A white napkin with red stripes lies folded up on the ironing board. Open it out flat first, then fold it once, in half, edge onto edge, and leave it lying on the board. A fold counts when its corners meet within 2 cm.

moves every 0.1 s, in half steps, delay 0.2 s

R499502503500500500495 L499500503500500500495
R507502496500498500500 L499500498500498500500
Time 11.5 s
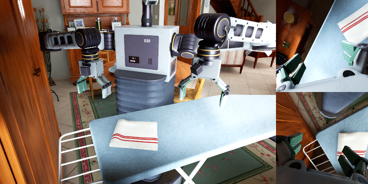C524 R451579434500600500591500458112e383536507 L551568390500600500409500541112e631526450

R520504486500496500484 L497502490500496500482
R544510468500492500500 L491506473500492500500
R571518447500488500478 L487508454500488500478
R588524433500484500500 L488512442498484501500
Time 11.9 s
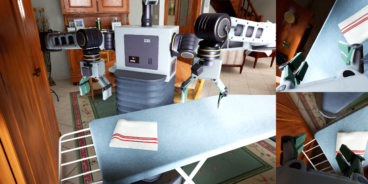C524 R454579431500600500592500460094e385536505 L551568389500600501408500539094e631526449

R593530430498482501478 L487514441498484501479
R593534433497482499500 L488514442497484499500
R589536435497482499491 L485514446497484499491e456482472
R588538436497482499500 L486514448498482501500
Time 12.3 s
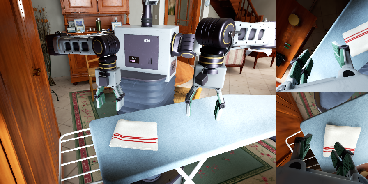C524 R472585417499600501596501471064e400537491 L549571376500600501404500529064e624524444

R588544436497482499500 L486518448498482501500
R581548440497482499500 L490520450498482501500
R571548447497482499500 L490522455497484499500
R551540461497486499500 L491518468497488499500
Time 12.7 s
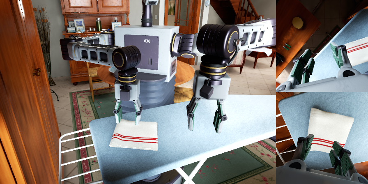C524 R491593403500600501599500483061e421540479 L546574365500600501401500516061e616521439

R533528477497492499500 L492512482497492499500
R515514489497496499500 L496504493
L497500499500498500500
hold
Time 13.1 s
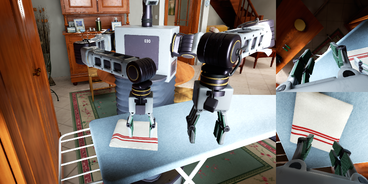C524 R501600396500600501600501492061e437544475 L545577358500600500400500508061e611522435

hold
hold
L500500504
hold
R499500505
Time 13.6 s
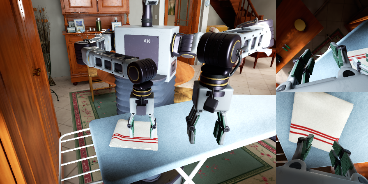C524 R501600395500600500600500492061e438544475 L545577357500600500400500508061e610522435

hold
hold
R498504504
R498518504
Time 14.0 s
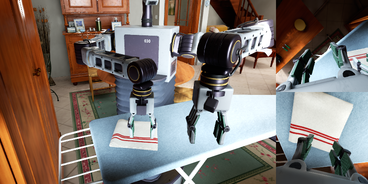C524 R501600396500600500600500492061e438544475 L545577358500600500400500508061e610522435

R497532502
R497540502
R497538502
R499528503 L499500503
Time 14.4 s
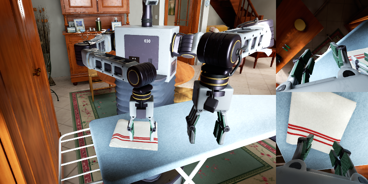C524 R501604396500600500600500492061e438546475 L545577358500600500400500508061e610522435

R499518503
hold
hold
hold
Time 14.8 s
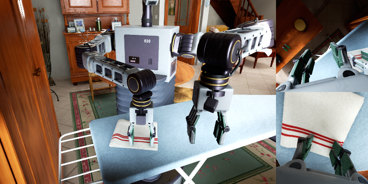C524 R501609395500600500600500492061e438548475 L545577358500600500400500508061e610522435

R500502504
R500500504
hold
R498502504500500500494
R496502505
R493502504500500500490
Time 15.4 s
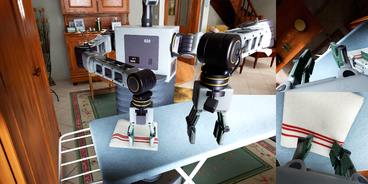C524 R501609395500600500600500492061e438548475 L545577358500600500400500508061e610522435

R491502505
R490502503500500500490
R489500504
R489500504500500500490
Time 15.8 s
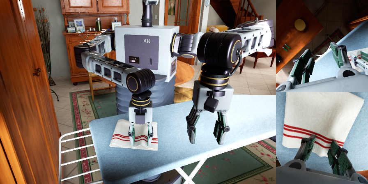C524 R500609396500600500600500492047e437548475 L545577358500600500400500508061e610522435

R489500504
R489500504500500500490
R487500505
R487498505500500500490
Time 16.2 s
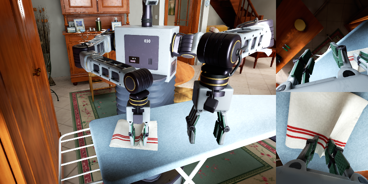C524 R498609396500600500600500492029e435548475 L545577358500600500400500508061e610522435

R487498505500500500490
R487500505500500500492
R485502506500500500494
R484502505
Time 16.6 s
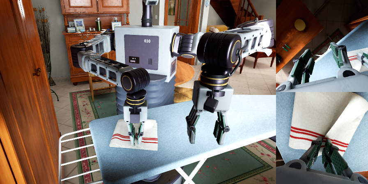C524 R495608396500600500600500492010e433548476 L545577358500600500400500508061e610522435

R489500504500500500495
R495496503
R498486504
R499480503
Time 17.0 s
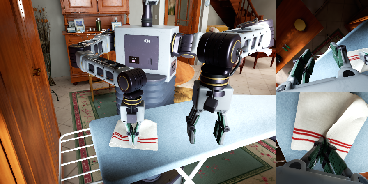C524 R493608397500600500600500492002e430548476 L545577358500600500400500508061e610522435

R499484503
hold
hold
hold
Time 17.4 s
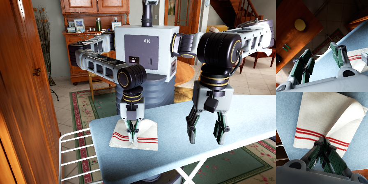C524 R493605397500600500600500492002e430546476 L545577358500600500400500508061e610522435

R500492507499508498500
R499482514497516495500
R499470522493526492500
R496466525492534491500 L497500506
R495464528494538490500 L487502514
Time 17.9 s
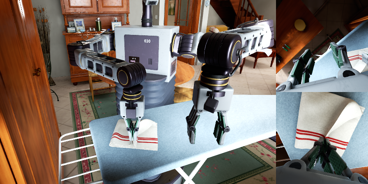C524 R493603397501600499599499487002e428546477 L545577358500600500400500508061e610522435

R495470528494538490500 L473506525e492492498
R496478530494540490500 L450516545e488492495
R493484532494540490500 L430524566e485494495
R488492532493538488500 L419532576e481498490
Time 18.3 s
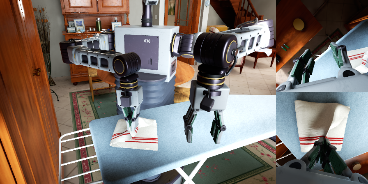C524 R492596402507599493592490462002e418544480 L543578360500600500400500508061e610522435

R487496533494536485500 L418534575e475496489
R485500534495536484500 L417538573
R483504535497536483500 L422544573
R482504536497538483500 L424548572
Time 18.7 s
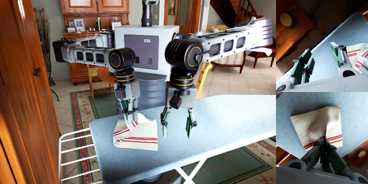C524 R491594409513598485577480439002e408544485 L527583373500600500400500508061e607520434

R478506538494538482500 L426550568e457502481
R476508539495536484500 L434548561e458502483
R478510538495534484500 L443546554e459502485
R484510528497526488500 L461536536e471504489
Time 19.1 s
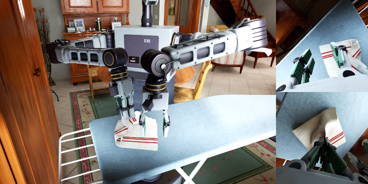C524 R487595415519595477556470422002e398547492 L511593387501600500400501508061e600521430

R489508520499516491500 L476524523e479506491
R494504510500508496500 L491512512e488502495
hold
hold
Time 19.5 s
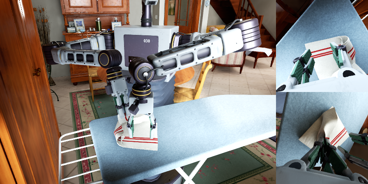C524 R483596421523593471537464414002e390550499 L502601395501600500400501508061e594522428

hold
R499502503
hold
L498500504
R499502503
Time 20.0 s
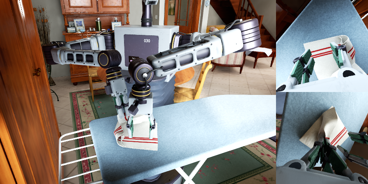C524 R483596421523593471536464414002e390550499 L502601395500600500400500508061e594522428

hold
hold
L498516501
L498532501
L500542500
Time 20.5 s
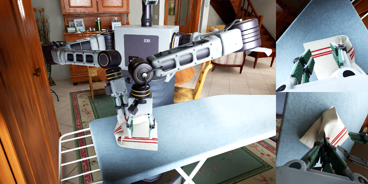C524 R483597421523593471536464414002e390550499 L501601396500600500400500508061e594522428

L500540500
L499528503
L499518503
L500508504
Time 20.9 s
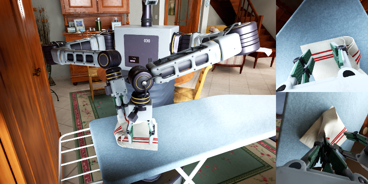C524 R483597421523593471536464414002e390550499 L501608395500600500400500508061e593525427

hold
hold
hold
L499500503
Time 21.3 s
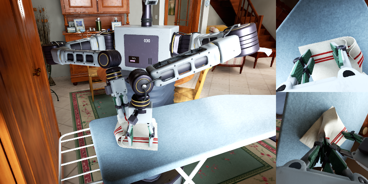C524 R483597422523593471536464414002e390550499 L501610395500600500400500508061e593525426

L499498503
L499500503
L499502503500500500494
L498502504
L495500503500500500490
L493500504
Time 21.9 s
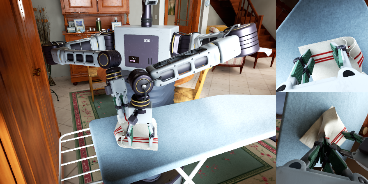C524 R483597421523593471536464414002e390550499 L501610395500600500400500508058e593525426

L492500502500500500490
L490500503
L491500505500500500490
L490500506
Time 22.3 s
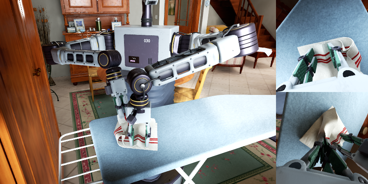C524 R483597421523593471536464414002e390550499 L500609395500600500400500508041e592525426

L489498504500500500490e483490498
L489498504e483492498
L488498503500500500490
L487502505500500500487
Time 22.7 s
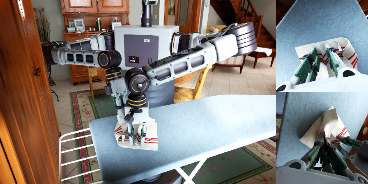C524 R483597421523593471536464414002e390550499 L498609396500600500400500508024e590525426

L487500505500500500483
L487500505
L486500504
L490500503
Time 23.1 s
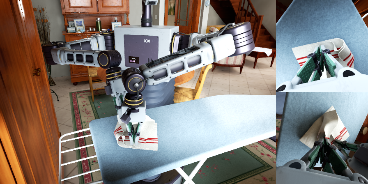C524 R483597421523593471536464414002e390550499 L495609396500600500400500508002e587524425

L495496503
L498486504
L499480503
L501486502
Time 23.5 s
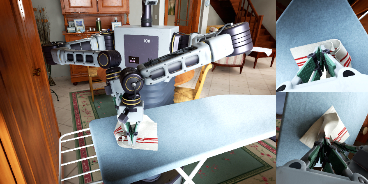C524 R483597421523593471536464414002e390550499 L494608396500600500400500508002e586524425

hold
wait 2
L499500503
L499508503
L499522503
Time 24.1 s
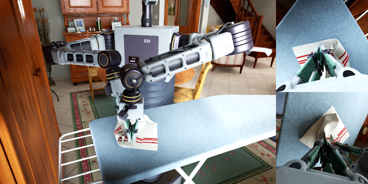C524 R483597421523593471536464414002e390550499 L494606396500600500400500508002e586523425

L502528503498500501510
L504518502498500501504
L507508500500500500510
L510502501
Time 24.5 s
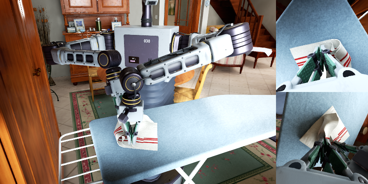C524 R483597422523593471536464414002e390550499 L494609396500600500400500508005e586525425

L514502501500500500520
L516502500
L516502500500500500517e506492503
L516504500e504492502
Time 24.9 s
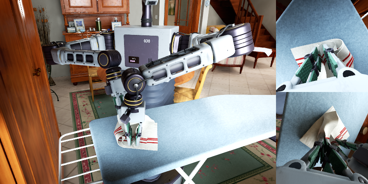C524 R483597422523593471536464414002e390550499 L495610396500600500400500508023e588525425

L516504500499500498517e505500501
L516504500e507504500
L516504500500500500516
L516504500
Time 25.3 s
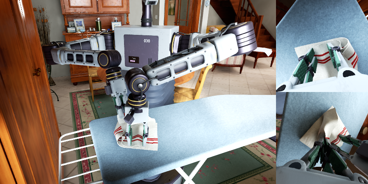C524 R483597422523593471536464414002e390550499 L499610396500600500400500508048e590524426

L512502500
L505492501
L503486501500500500497
L503480501
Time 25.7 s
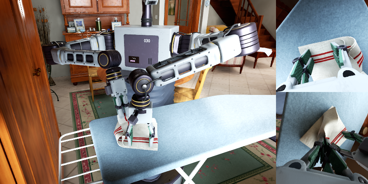C524 R483597421523593471536464414002e390550499 L502610395500600500400500508064e593525426

L504484502
hold
hold
hold
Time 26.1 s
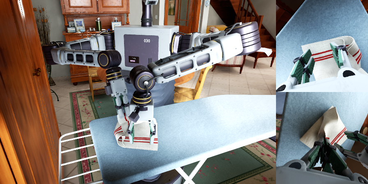C524 R483597421523593471536464414002e390550499 L502607395500600500400500508061e594524427

hold
hold
L510502501
L518506499
L516514500
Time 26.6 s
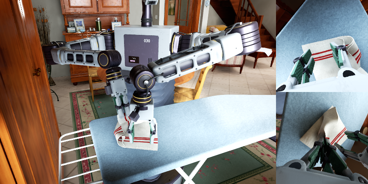C524 R483597421523593471536464414002e390550499 L502607395500600500400500508061e594524427

L508520502
L499520503
L497514502
L498508504
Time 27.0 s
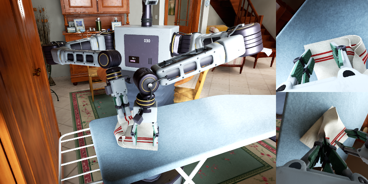C524 R483597421523593471536464414002e390550499 L505609395500600500400500508061e597525428

hold
L499506503
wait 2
L499502503
L499498503
L499498503500500500500
L498502504500500500494
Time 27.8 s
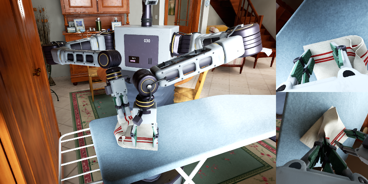C524 R483597422523593471536464414002e390550499 L505610395500600500400500508061e596526427

L496502505
L495500503500500500490
L493500504
L492500502500500500490e487492498
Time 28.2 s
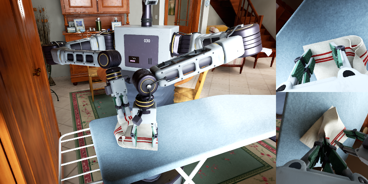C524 R483597421523593471536464414002e390550499 L505610395500600500400500508055e596526427

L490498503
L491498505500500500490
L491498505
L490498503500500500490
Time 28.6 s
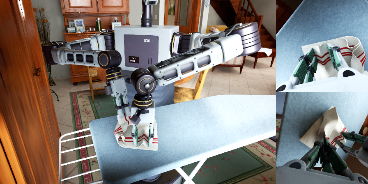C524 R483597421523593471536464414002e390550499 L503609395500600500400500508041e594525427

L489498504
L487500505498500501487
L486500504
L486500504499500498485
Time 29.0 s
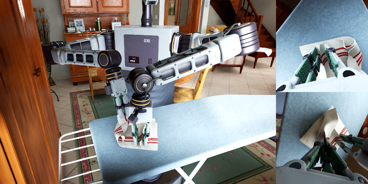C524 R483597421523593471536464414002e390550499 L501609395500600500400500508023e592525427

L484500505
L485502506500500500500
L491500505
L495496503
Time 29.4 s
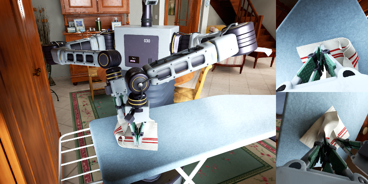C524 R483597421523593471536464414002e390550499 L498609396501600500400501508002e590524426

L499486503
L499480503
L499484503
hold
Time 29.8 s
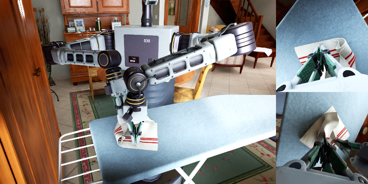C524 R483597421523593471536464414002e390550499 L497608396500600500400500508002e589524426

hold
hold
hold
hold
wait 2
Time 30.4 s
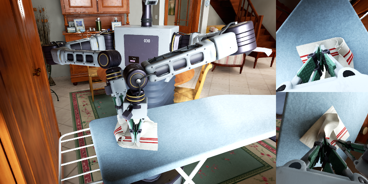C524 R483597421523593471536464414002e390550499 L497606396500600500400500508002e589524426

R494492506503506501500 L500486496498498501500
R487482510505514501500 L496466486499494503500
R472460516511528503500 L493432472499490505500e497476506
R461444520518540503500 L488406459496488509500e495468507
R450428522521548504500 L483390450494486510500e491468508
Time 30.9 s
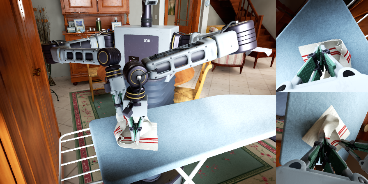C524 R481594422521594472530466411002e389549499 L497601394499600500400499505002e590523426

R447424521521550504500 L479394447496486509500e480470505
R443422521521554504500 L473400446496484509500
R438412517520560502500 L467398443496482509500
R435406515520562502500 L462402441494482510500
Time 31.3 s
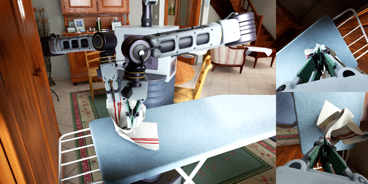C524 R472579426510597480499480402002e388541500 L493579383492600497400492496002e589517428

R433400511519564501500 L454404441495482512500e438474501
R431398505519564501500 L449406444495482512500e425472502
R431402501516564500500 L444408447495482512500e416478502
R435412496513562502500 L444416454496482509500e411484505
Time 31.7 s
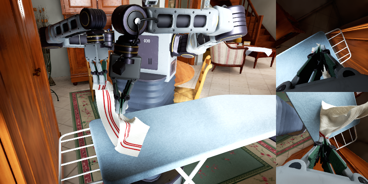C524 R458559429503599490456493410002e388531503 L485559370486599493403485483002e580511428

R439420491508560502500 L444424459496482509500e404488509
R447428489505554501500e514448508 L446434466498484508500e402492515
R455438489503548501500e516440512 L452444472498486508500
R461448492504540502500e517440513 L459452477497488506500
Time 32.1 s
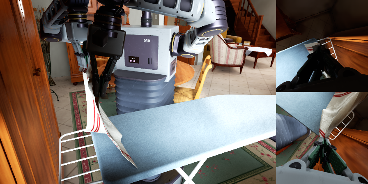C524 R445541427501600498422500437002e389521504 L473541360480597489407478471002e563507429

R472462495504530502500e518454508 L469464483497490506500
R482474497501520502500e515468505 L482478489
R491490501 L497494495497496502500
L503500498
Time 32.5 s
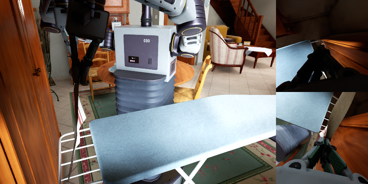C524 R438531425500600500409500460002e392510507 L465531355477596487410474465002e546506433

hold
hold
hold
hold
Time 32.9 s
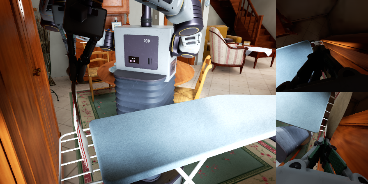C524 R437530424500600500408500462002e392508508 L464531355476596487411473464002e544506433

hold
hold
hold
hold
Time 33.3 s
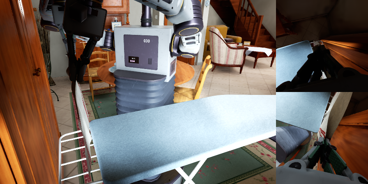C524 R437530424500600500408500462002e392508508 L464531355476596487411473464002e544506433

hold
hold
hold
hold
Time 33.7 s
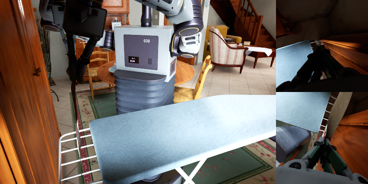C524 R437530424500600500408500462002e392508508 L464531355476596487411473464002e544506433

hold
hold
hold
hold
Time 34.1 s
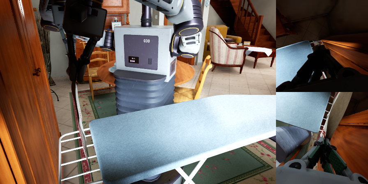C524 R437530424500600500408500462002e392508508 L464531355476596487411473464002e544506433

hold
hold
hold
hold
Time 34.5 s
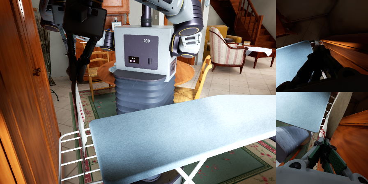C524 R437530424500600500408500462002e392508508 L464531355476596487411473464002e544506433

hold
hold
hold
hold
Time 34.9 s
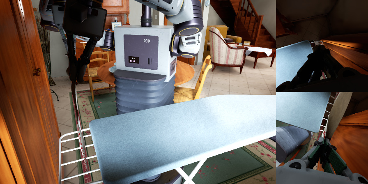C524 R437530424500600500408500462002e392508508 L464531355476596487411473464002e544506433

hold
hold
hold
hold
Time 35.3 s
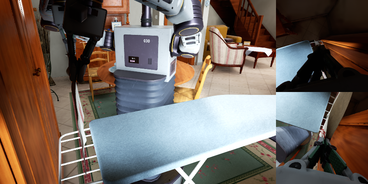C524 R437530424500600500408500462002e392508508 L464531355476596487411473464002e544506433

hold
hold
hold
hold
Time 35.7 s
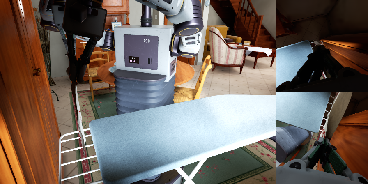C524 R437530424500600500408500462002e392508508 L464531355476596487411473464002e544506433

hold
hold
hold
hold
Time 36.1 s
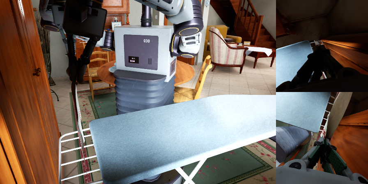C524 R437530424500600500408500462002e392508508 L464531355476596487411473464002e544506433

hold
hold
R512514509501500502500e506490499 L518514503501500497500
R526526513e506484503 L530524508501500495500
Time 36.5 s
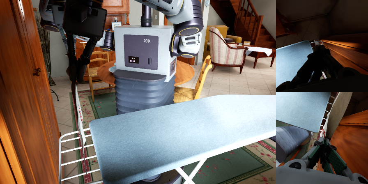C524 R437530424500600500408500462002e392508508 L464531355476596487411473464002e544506433

R544540521e504490502 L550540515502498492500
R559552526500498504500 L562552520501498490500
R569562532499498505500 L573562523505500488500
R576572532500498507500 L579570526507500484500
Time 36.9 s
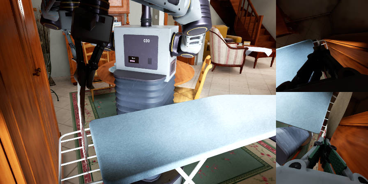C524 R443535426499600499407499463002e392506509 L470536357480597488410477463002e551506432

R580578535500500507500 L582576526508500482500
R581582536498498508500 L582580526507498480500e554512494
R581584536497498506500 L583582528509498479500e549512497
R579582537498498508500 L583580528509500479500e545514497
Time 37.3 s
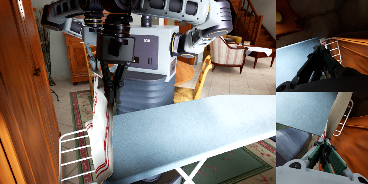C524 R458549432494600498407493463002e394507507 L485550363490599493408488463002e567508429

R582582538500498507500 L583580528509500479500
R582582538498498508500 L580580527507500480500
R579582537498498508500 L580580527507500480500
R579580537498498508500 L579580528507500480500
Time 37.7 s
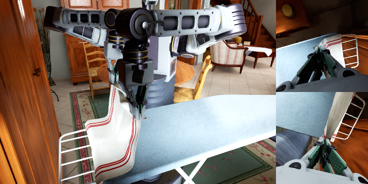C524 R475565438488599495408487463002e399509501 L501566368503600499408503462002e579510428

R580580539500500507500 L579578528509498479500e530518499
R581584541500498507500 L579580528509498479500e525516499
R580582539498498508500e567530452 L579578528507500480500
R583582540498498508500 L583578528507500480500
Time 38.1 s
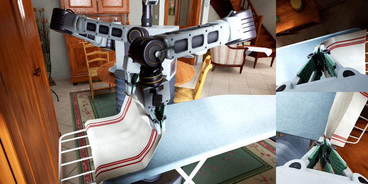C524 R491581444482598494409481463002e410511492 L516581374517598505409518462002e588515428

R586576541497498506500 L584574530507500480500
R587568542497498506500 L590570531507500480500
R586558545499498505500 L589562534506500483500
R582546543 L583552533
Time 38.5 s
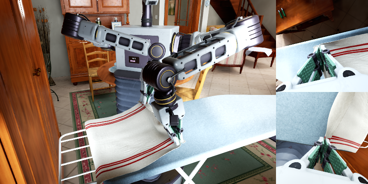C524 R508596450476597491410474464002e426516482 L532597380530595511412532463002e595519429

R567532535 L568538526e556530516
R544520528 L549524518e542526513
R525512520 L529518511498502504500
L514514504491502517500
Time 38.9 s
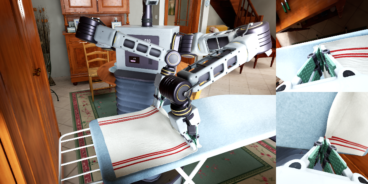C524 R524604456474596490411472464002e443520478 L548606386534593514414537464002e606525432

R503506512 L508516502486500529500
L508514502485500534500
L508512502485500534500
L507510500485500534500
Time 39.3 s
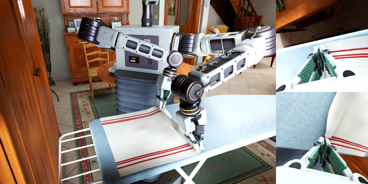C524 R525605457475596490411473464002e445521477 L550609387522597509410523463002e616528437

L505508501488500528500
L504506500492500514500
L507506500496500505514
L514504504
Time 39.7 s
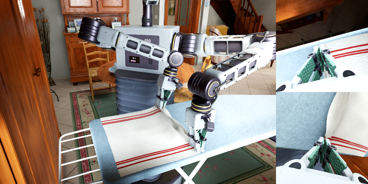C524 R526605457474596489411472464002e445521477 L551610388501600502408501462002e629534445

R499502510503498501516 L521502509497500499528
R503498510 L525502511
R506496510500498500534 L525502511497500499519
R507496508 L522504515
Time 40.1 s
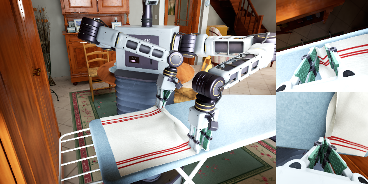C524 R525605457474596491411472464005e445521477 L554610388500600501408500461032e632535448

R506492506500500500522 L519502512500502500510
R506486506 L512498509
R507480505501500497509 L503484505500500500504
R507478505502500492500 L495462503
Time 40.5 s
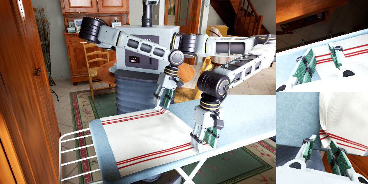C524 R527603458474596490411472463050e446520477 L559610390500600500407500462050e635538452

R503474505505500485507 L483442498500500500507
R497472502509500476500 L468430493e480470481
R477470492510500473500 L454436488
R446474483509500476500 L434454478
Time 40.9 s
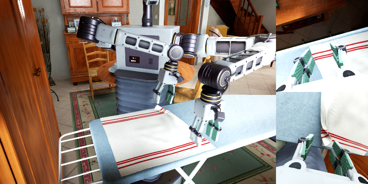C524 R528598459481598493409480463061e443520478 L557602389500600500408500462061e636537452

R432482479507500480500 L430478478
R443492482505500485500 L443490482
R466496489504500491500 L467498491
R487500498 L490500499
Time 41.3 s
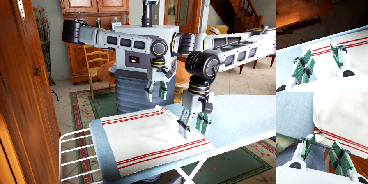C524 R518593455498600499408498462061e425523481 L544593384500600500408500462061e627529444

hold
hold
hold
hold
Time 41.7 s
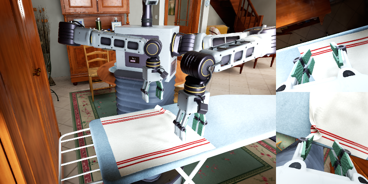C524 R515592454500600500408500462061e419524482 L542593384500600500408500462061e623528442

hold
R498500501 L497500502
hold
R499500503
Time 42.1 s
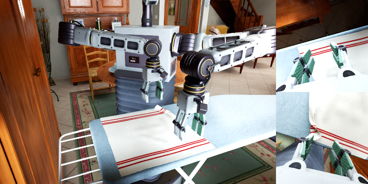C524 R515592454500600500407500462061e419524482 L542593383500600500408500462061e623528442

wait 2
R501502502501496497503
R503502498503490494511
R510508494507480489500
R516514491511472482508
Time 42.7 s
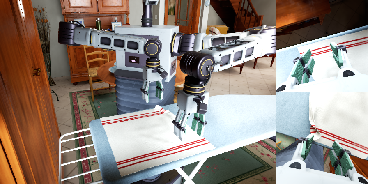C524 R515592454501600500408501461063e419524482 L542593383500600500408500462061e623528442

R519522493513470479500
R520528495512470477506
R519540505512472477500
R520548511513478479500
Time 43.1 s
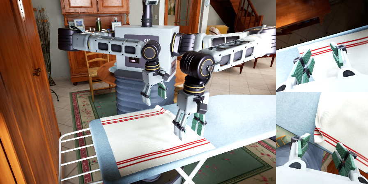C524 R518595452511599509417514446080e418532481 L542593383500600500408500462061e623528442

R514546513512488481500
R509538511509496488500
R502524508
R500508504501500497500
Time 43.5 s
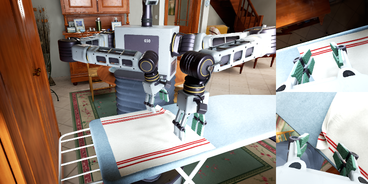C524 R522603453523595521430531436085e417544481 L542593383500600500408500462061e623528442

hold
hold
R499502503
hold
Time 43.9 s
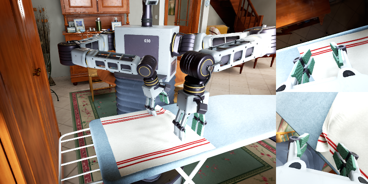C524 R523606453526594523431535436085e416546481 L542593383500600500408500462061e623528442

hold
R502502503
hold
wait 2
R508500509
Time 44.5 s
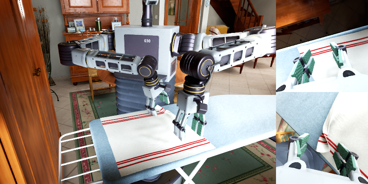C524 R523606453526594523431534436085e416546481 L542593383500600500408500462061e623528442

R517500518
R528494528
R533488534
R537482536
R536480535
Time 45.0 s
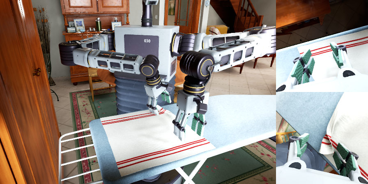C524 R526606456526594523431534437085e418546480 L542593383500600500408500462061e623528442

R539484535498500501500
R540492537498500504500
R540498537495500507500
R536498535492500509491
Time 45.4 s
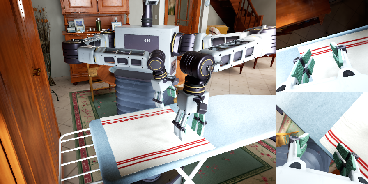C524 R534602463526594522431534436085e423544478 L542593383500600500408500462061e623528442

R523478524487500514500
R506458510485502518487
R488462495487508517500
R471486486491516512497
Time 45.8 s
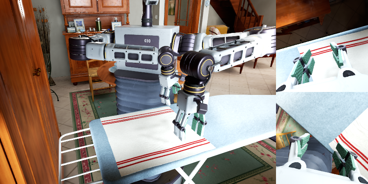C524 R542600469519597517428525435077e432538476 L542593383500600500408500462061e623528442

R455500478492520509500
R439502470494522510497
R428500463494522510500
R419500459494522510497
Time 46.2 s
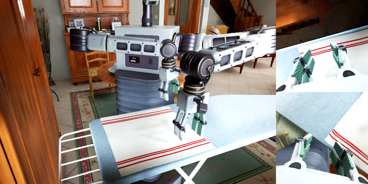C524 R537595467510599508421513441069e432530477 L542593383500600500408500462061e623528442

R411500454494522510500
R407502454494522510500
R426502464495516507500
R453502479496510505500
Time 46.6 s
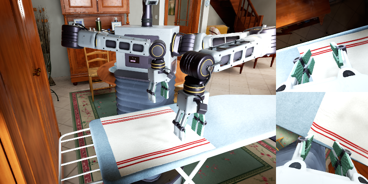C524 R521595458504600503411505454062e421527481 L542593383500600500408500462061e623528442

R479502491
R495502499499502503500
hold
hold
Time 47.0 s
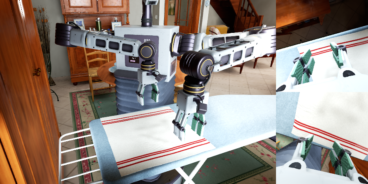C524 R509595452501600500408500461062e415525484 L542593383500600500408500462061e623528442

R486504499 L477508497
R469510495 L456516491
R456522488 L438530485e442484464
R453534486 L434540482
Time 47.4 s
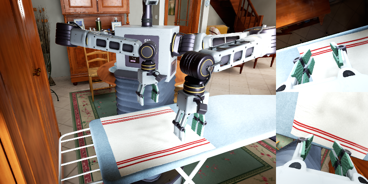C524 R509595451499600500408499462062e415525484 L541593383500600500408500462061e622528441

R458544487 L441550486
R469548490 L455554489
R484544496 L474550494
R493540500 L488542500
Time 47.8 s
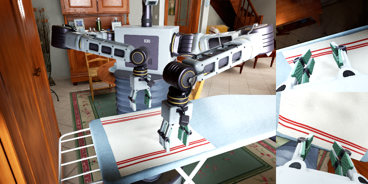C524 R500601448500600500408500462062e409529486 L528601379501600501408501462061e610526434

R497530502 L497530502498498501500
R498522504 L499520503
L499510503
R499508503500498500497
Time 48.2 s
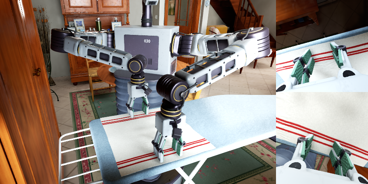C524 R498609447499600500408500462062e408532486 L525610378500600500408500461061e606529431

R499508503500498500496
R498508504500500500509
hold
hold
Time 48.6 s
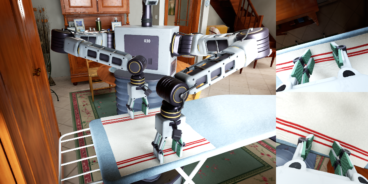C524 R498610447500600500408500461060e407533486 L524611378500600500408500461061e606529431

hold
R499506503
R499504503500500500494 L499504503500500500494
L501502502
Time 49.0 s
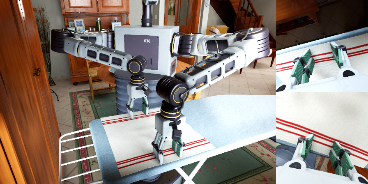C524 R498610447500600500408500462061e407533486 L524611378500600500408500461061e606529431

R500504504500500500490 L502502503500500500490
hold
R503504505500500500492 L502504503500500500491
L502502503
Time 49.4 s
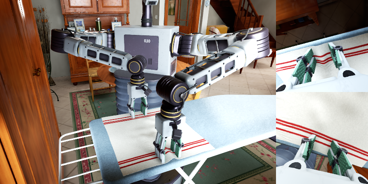C524 R498609447500600500408500462048e407533486 L525610378501600500408501461049e606529431

R502504503500500500490 L503504505500500500490
R502504503 L503504505
R503504505500500500490 L505504504500500500490
R503504505
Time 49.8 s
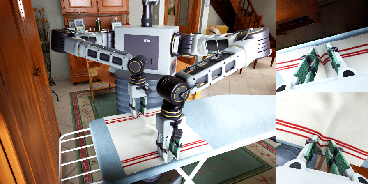C524 R498609447500600500408500462032e408532486 L525610378500600500408500461033e607529431

R503504505499500498490 L504504502500500500490
R503506505499500498490 L505504504500500500490e497494499
R503506505500500500492 L505504504500502500492
R505506504500500500493 L503506505500502500493
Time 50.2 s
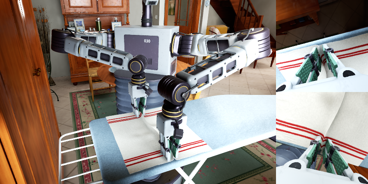C524 R499609448500600500408500462015e408533486 L526610378500600500408500461014e607529431

R505506504 L505506504
R503504505500500500495 L503502505500500500495
R503500505 L503500505
R502490503 L502490503
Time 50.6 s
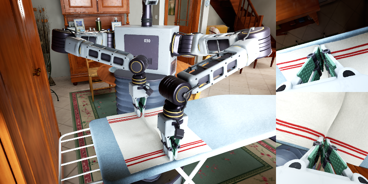C524 R499609448500600500408500462003e409532486 L526610379500600500408500462002e608529432

R502482503 L502480503
R499484503 L499482503
R498494504
hold
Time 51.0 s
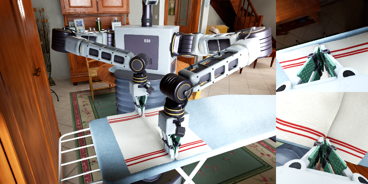C524 R500607448500600501408500462002e409532486 L527608379500600500408500462002e609528432

hold
hold
hold
L500500504
L502500503
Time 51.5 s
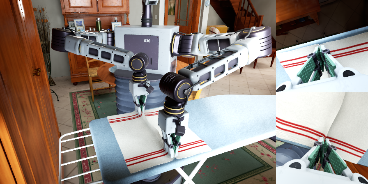C524 R500607448500600501408500462002e409531486 L527608379500600500408500462002e609528432

hold
hold
hold
R502488503 L500488504
R505472504 L503470505
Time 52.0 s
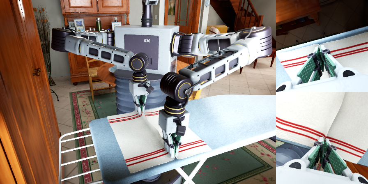C524 R500607448500600501408500462002e409531486 L527608379500600500408500462002e609528432

R510444506 L510440506
R514420508e509458504 L516420507e512474514
R519408510 L519408510
R522410510 L521408509
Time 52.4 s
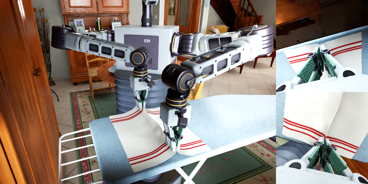C524 R501598449500600500408500462002e409529486 L529599379500600500408500462002e611527434

R525412511 L524410509
R528412512 L528412509
R533412513 L532412512e514478517
R534418515 L533416513499500498500e515478519
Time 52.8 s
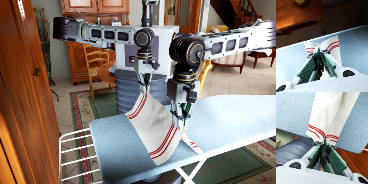C524 R506579450500600500408500462002e412520487 L533580381500600500408500462002e616523438

R526440513 L525436511e510484513
R514464508 L514462508
R495490499501500497500 L495490499501500497500
R474510492501500495500 L473510493501500495500
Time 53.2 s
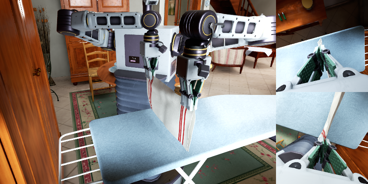C524 R513564453500600500408500462002e418512487 L540565383500600500408500462002e620519442

R446532483502502492500 L447532484504500491500
R427546477505502488500 L427546477505500488500
R422558476505500485500 L419560475505500485500
R426566476506500483500 L424566477504500484500e397494458
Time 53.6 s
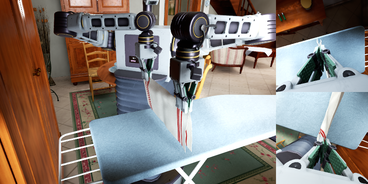C524 R506567450504600502408504462002e413515488 L533568380504600502408505462002e614517438

R432574479506500483500 L433574481504500484500e395502461
R438578480506500483500 L439576482504500484500
R438578480506500483500 L438578480504500484500
R435576480506500483500 L435578480504500484500
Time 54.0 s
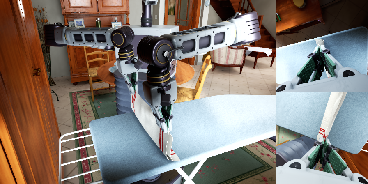C524 R491581444516598507409517462002e398527494 L518582374517598507409518462002e593516429

R431572477504500484500 L430574478504500484500
R429568476504500486500 L428570479504502486500
R431558477505500488500 L432560479502502487500
R442548483503500489500 L443550482501500490500
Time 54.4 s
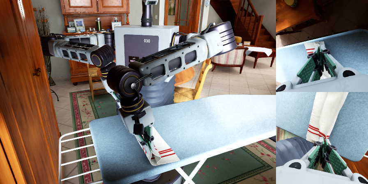C524 R477596439528595511412530463002e388540501 L504597369528595511412530463002e570524423

R461532488502500492500 L459534489500500493500
R474520492501500495516 L475520493500500496516
R486506496 L489504497
R493496500500500500532 L495498499500500500532
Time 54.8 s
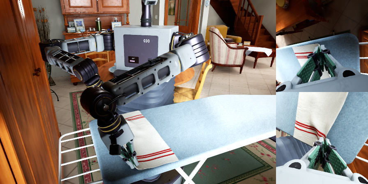C524 R466605435535593514415537464002e383547506 L493606365535593513414537464002e549534424

R497490499 L495492499
R495490499 L495492499
L497494502
hold
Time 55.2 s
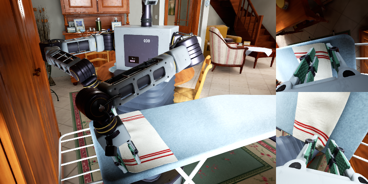C524 R464604435535592514415538464036e383548507 L491605364535593513414538464036e544536425

R501502502
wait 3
L504500502
R503500501
hold
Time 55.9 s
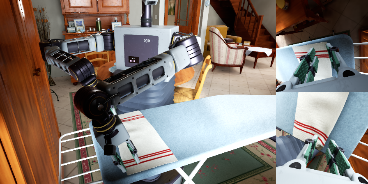C524 R464604434535593514415538464036e383547507 L490604364535593513414538464036e543535425

hold
hold
R497492502499500505506 L499492503498500504506e495490503
R494478501495500512524e503472494 L496478500496500509525
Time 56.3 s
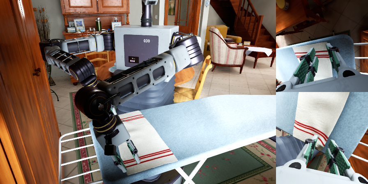C524 R464603434535593514415538464036e383547507 L491604364535593513414537464036e544535425

R493454500492500518500e508450491 L493452500492500518500
R490434499489500525514e512442489 L493434500490500527520
R490424503489500529500e515442489 L504422500491500528500
R492416507491500528509e516440491 L517414497491500528509
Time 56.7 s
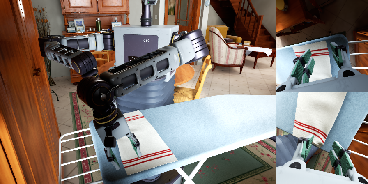C524 R462597434527596510412528463063e383542506 L489598364527596509411528463063e548530424

R496414514492500526500e516436495 L531412498492500526500
R498414517491500524504 L538414499491500524504
R499432514492500518500 L532430500494500517500
R499458510495500512500 L522456501497500511500
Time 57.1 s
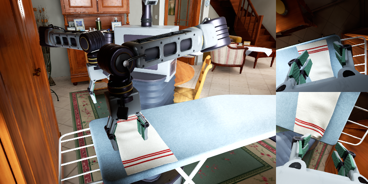C524 R461579435508600503408508462079e386530505 L493580363508600502408508462079e565520424

R499484505 L508482502
hold
L498502504500500500500
hold
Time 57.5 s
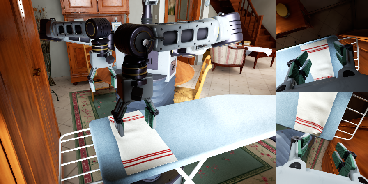C524 R461571437500600500408500462080e387522505 L497572363500600500407500462080e576517426

R500500504
hold
hold
hold
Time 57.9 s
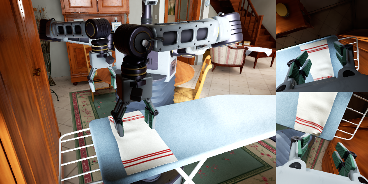C524 R461571437500600500408500462080e387522505 L497572363500600500407500462080e576517426

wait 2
R509506504500500500495 L505506509500500500494
R525516504500500500478 L513516515500500500478
R551534505 L530532524
R573548506500500500476 L544548532500500500480e549508504
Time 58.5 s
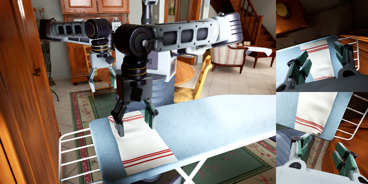C524 R462571437500600500408500462078e388522505 L497572363500600500407500462076e577517426

R584558509 L549558537
R579562510500500500475 L549562537500500500475
R572568509 L545568534
R569572511499500498476 L544570532500500500476
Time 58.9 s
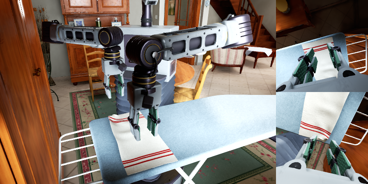C524 R475580438500600500408500462041e394525498 L505581369500600500407500462041e587518427

R560574512 L539572528e536520507
R554576513499500498491 L540574525500500500490
R542570513 L535570521
R531564514 L530564515
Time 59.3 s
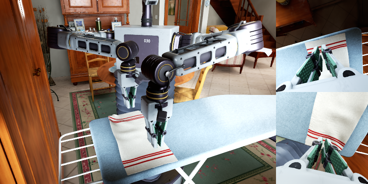C524 R489595439500600501408500462008e403530490 L514596375500600499407500462008e598523429

R520546511 L518546511
R509530508 L511530507
R503514505 L503514505
hold
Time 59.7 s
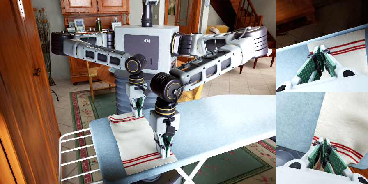C524 R497608441500600501408500462004e408536486 L520609378500600500407500462003e603528430

hold
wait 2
L499502503
R499502503 L500502504
R497502506 L500502507
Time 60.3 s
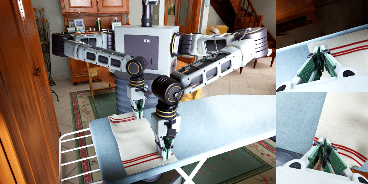C524 R497609442500600500408501462004e408537486 L521610378500600500407500462003e604529430

R497502511 L497502511
R495502515 L495502512
R495502515 L495502512
R495502512 L495502512
R496500509 L497502511
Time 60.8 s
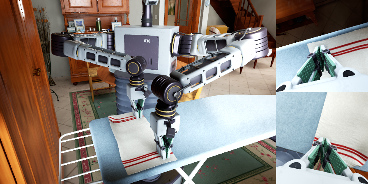C524 R497609443500600500408501462004e407537486 L520610379500600500407500462003e604529430

R497496506e503486501 L498496508
R499486505500500500510e501484502 L499486505502500499511e492490498
R499468503 L499468503e497482502
R499450503500500500533 L498448501500500500531e498476504
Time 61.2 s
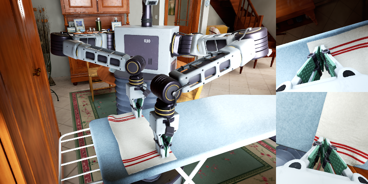C524 R496609445500600500408501462004e406536487 L520610381500600500407500462003e604529430

R491428501 L496426500
R481406499500500500537 L493404495500500500540
R462398499 L486396487
R450404497500500500524 L481402483500500500523e471464498
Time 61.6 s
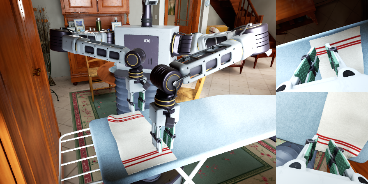C524 R496599445500600500408500462037e405531488 L520600381500600500407500462037e605525431

R455430498 L483428487
R469456499 L490456490
R487482501 L498484497
hold
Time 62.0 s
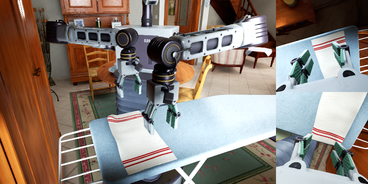C524 R487580444501600500408501462070e400523494 L517580377500600500407500462070e602518431

L499500503
hold
hold
hold
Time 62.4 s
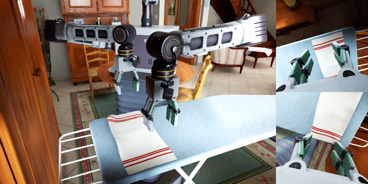C524 R486577444500600500408501462070e399523494 L517578377500600500407500462070e601518431

L498502504
R497502502
hold
hold
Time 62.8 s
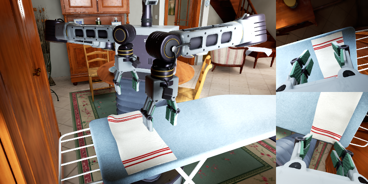C524 R486577444500600500408500462070e399523495 L516578377500600500407500462070e601518431

L498500504
hold
hold
hold
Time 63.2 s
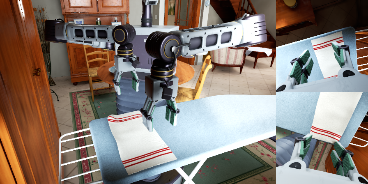C524 R485577443500600500408500462070e399523495 L516578377500600500407500462070e601518431

hold
hold
hold
hold
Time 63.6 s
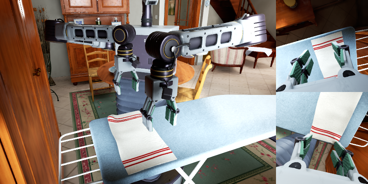C524 R485577443500600500408500462070e399523495 L516578377500600500407500462070e600518431

done
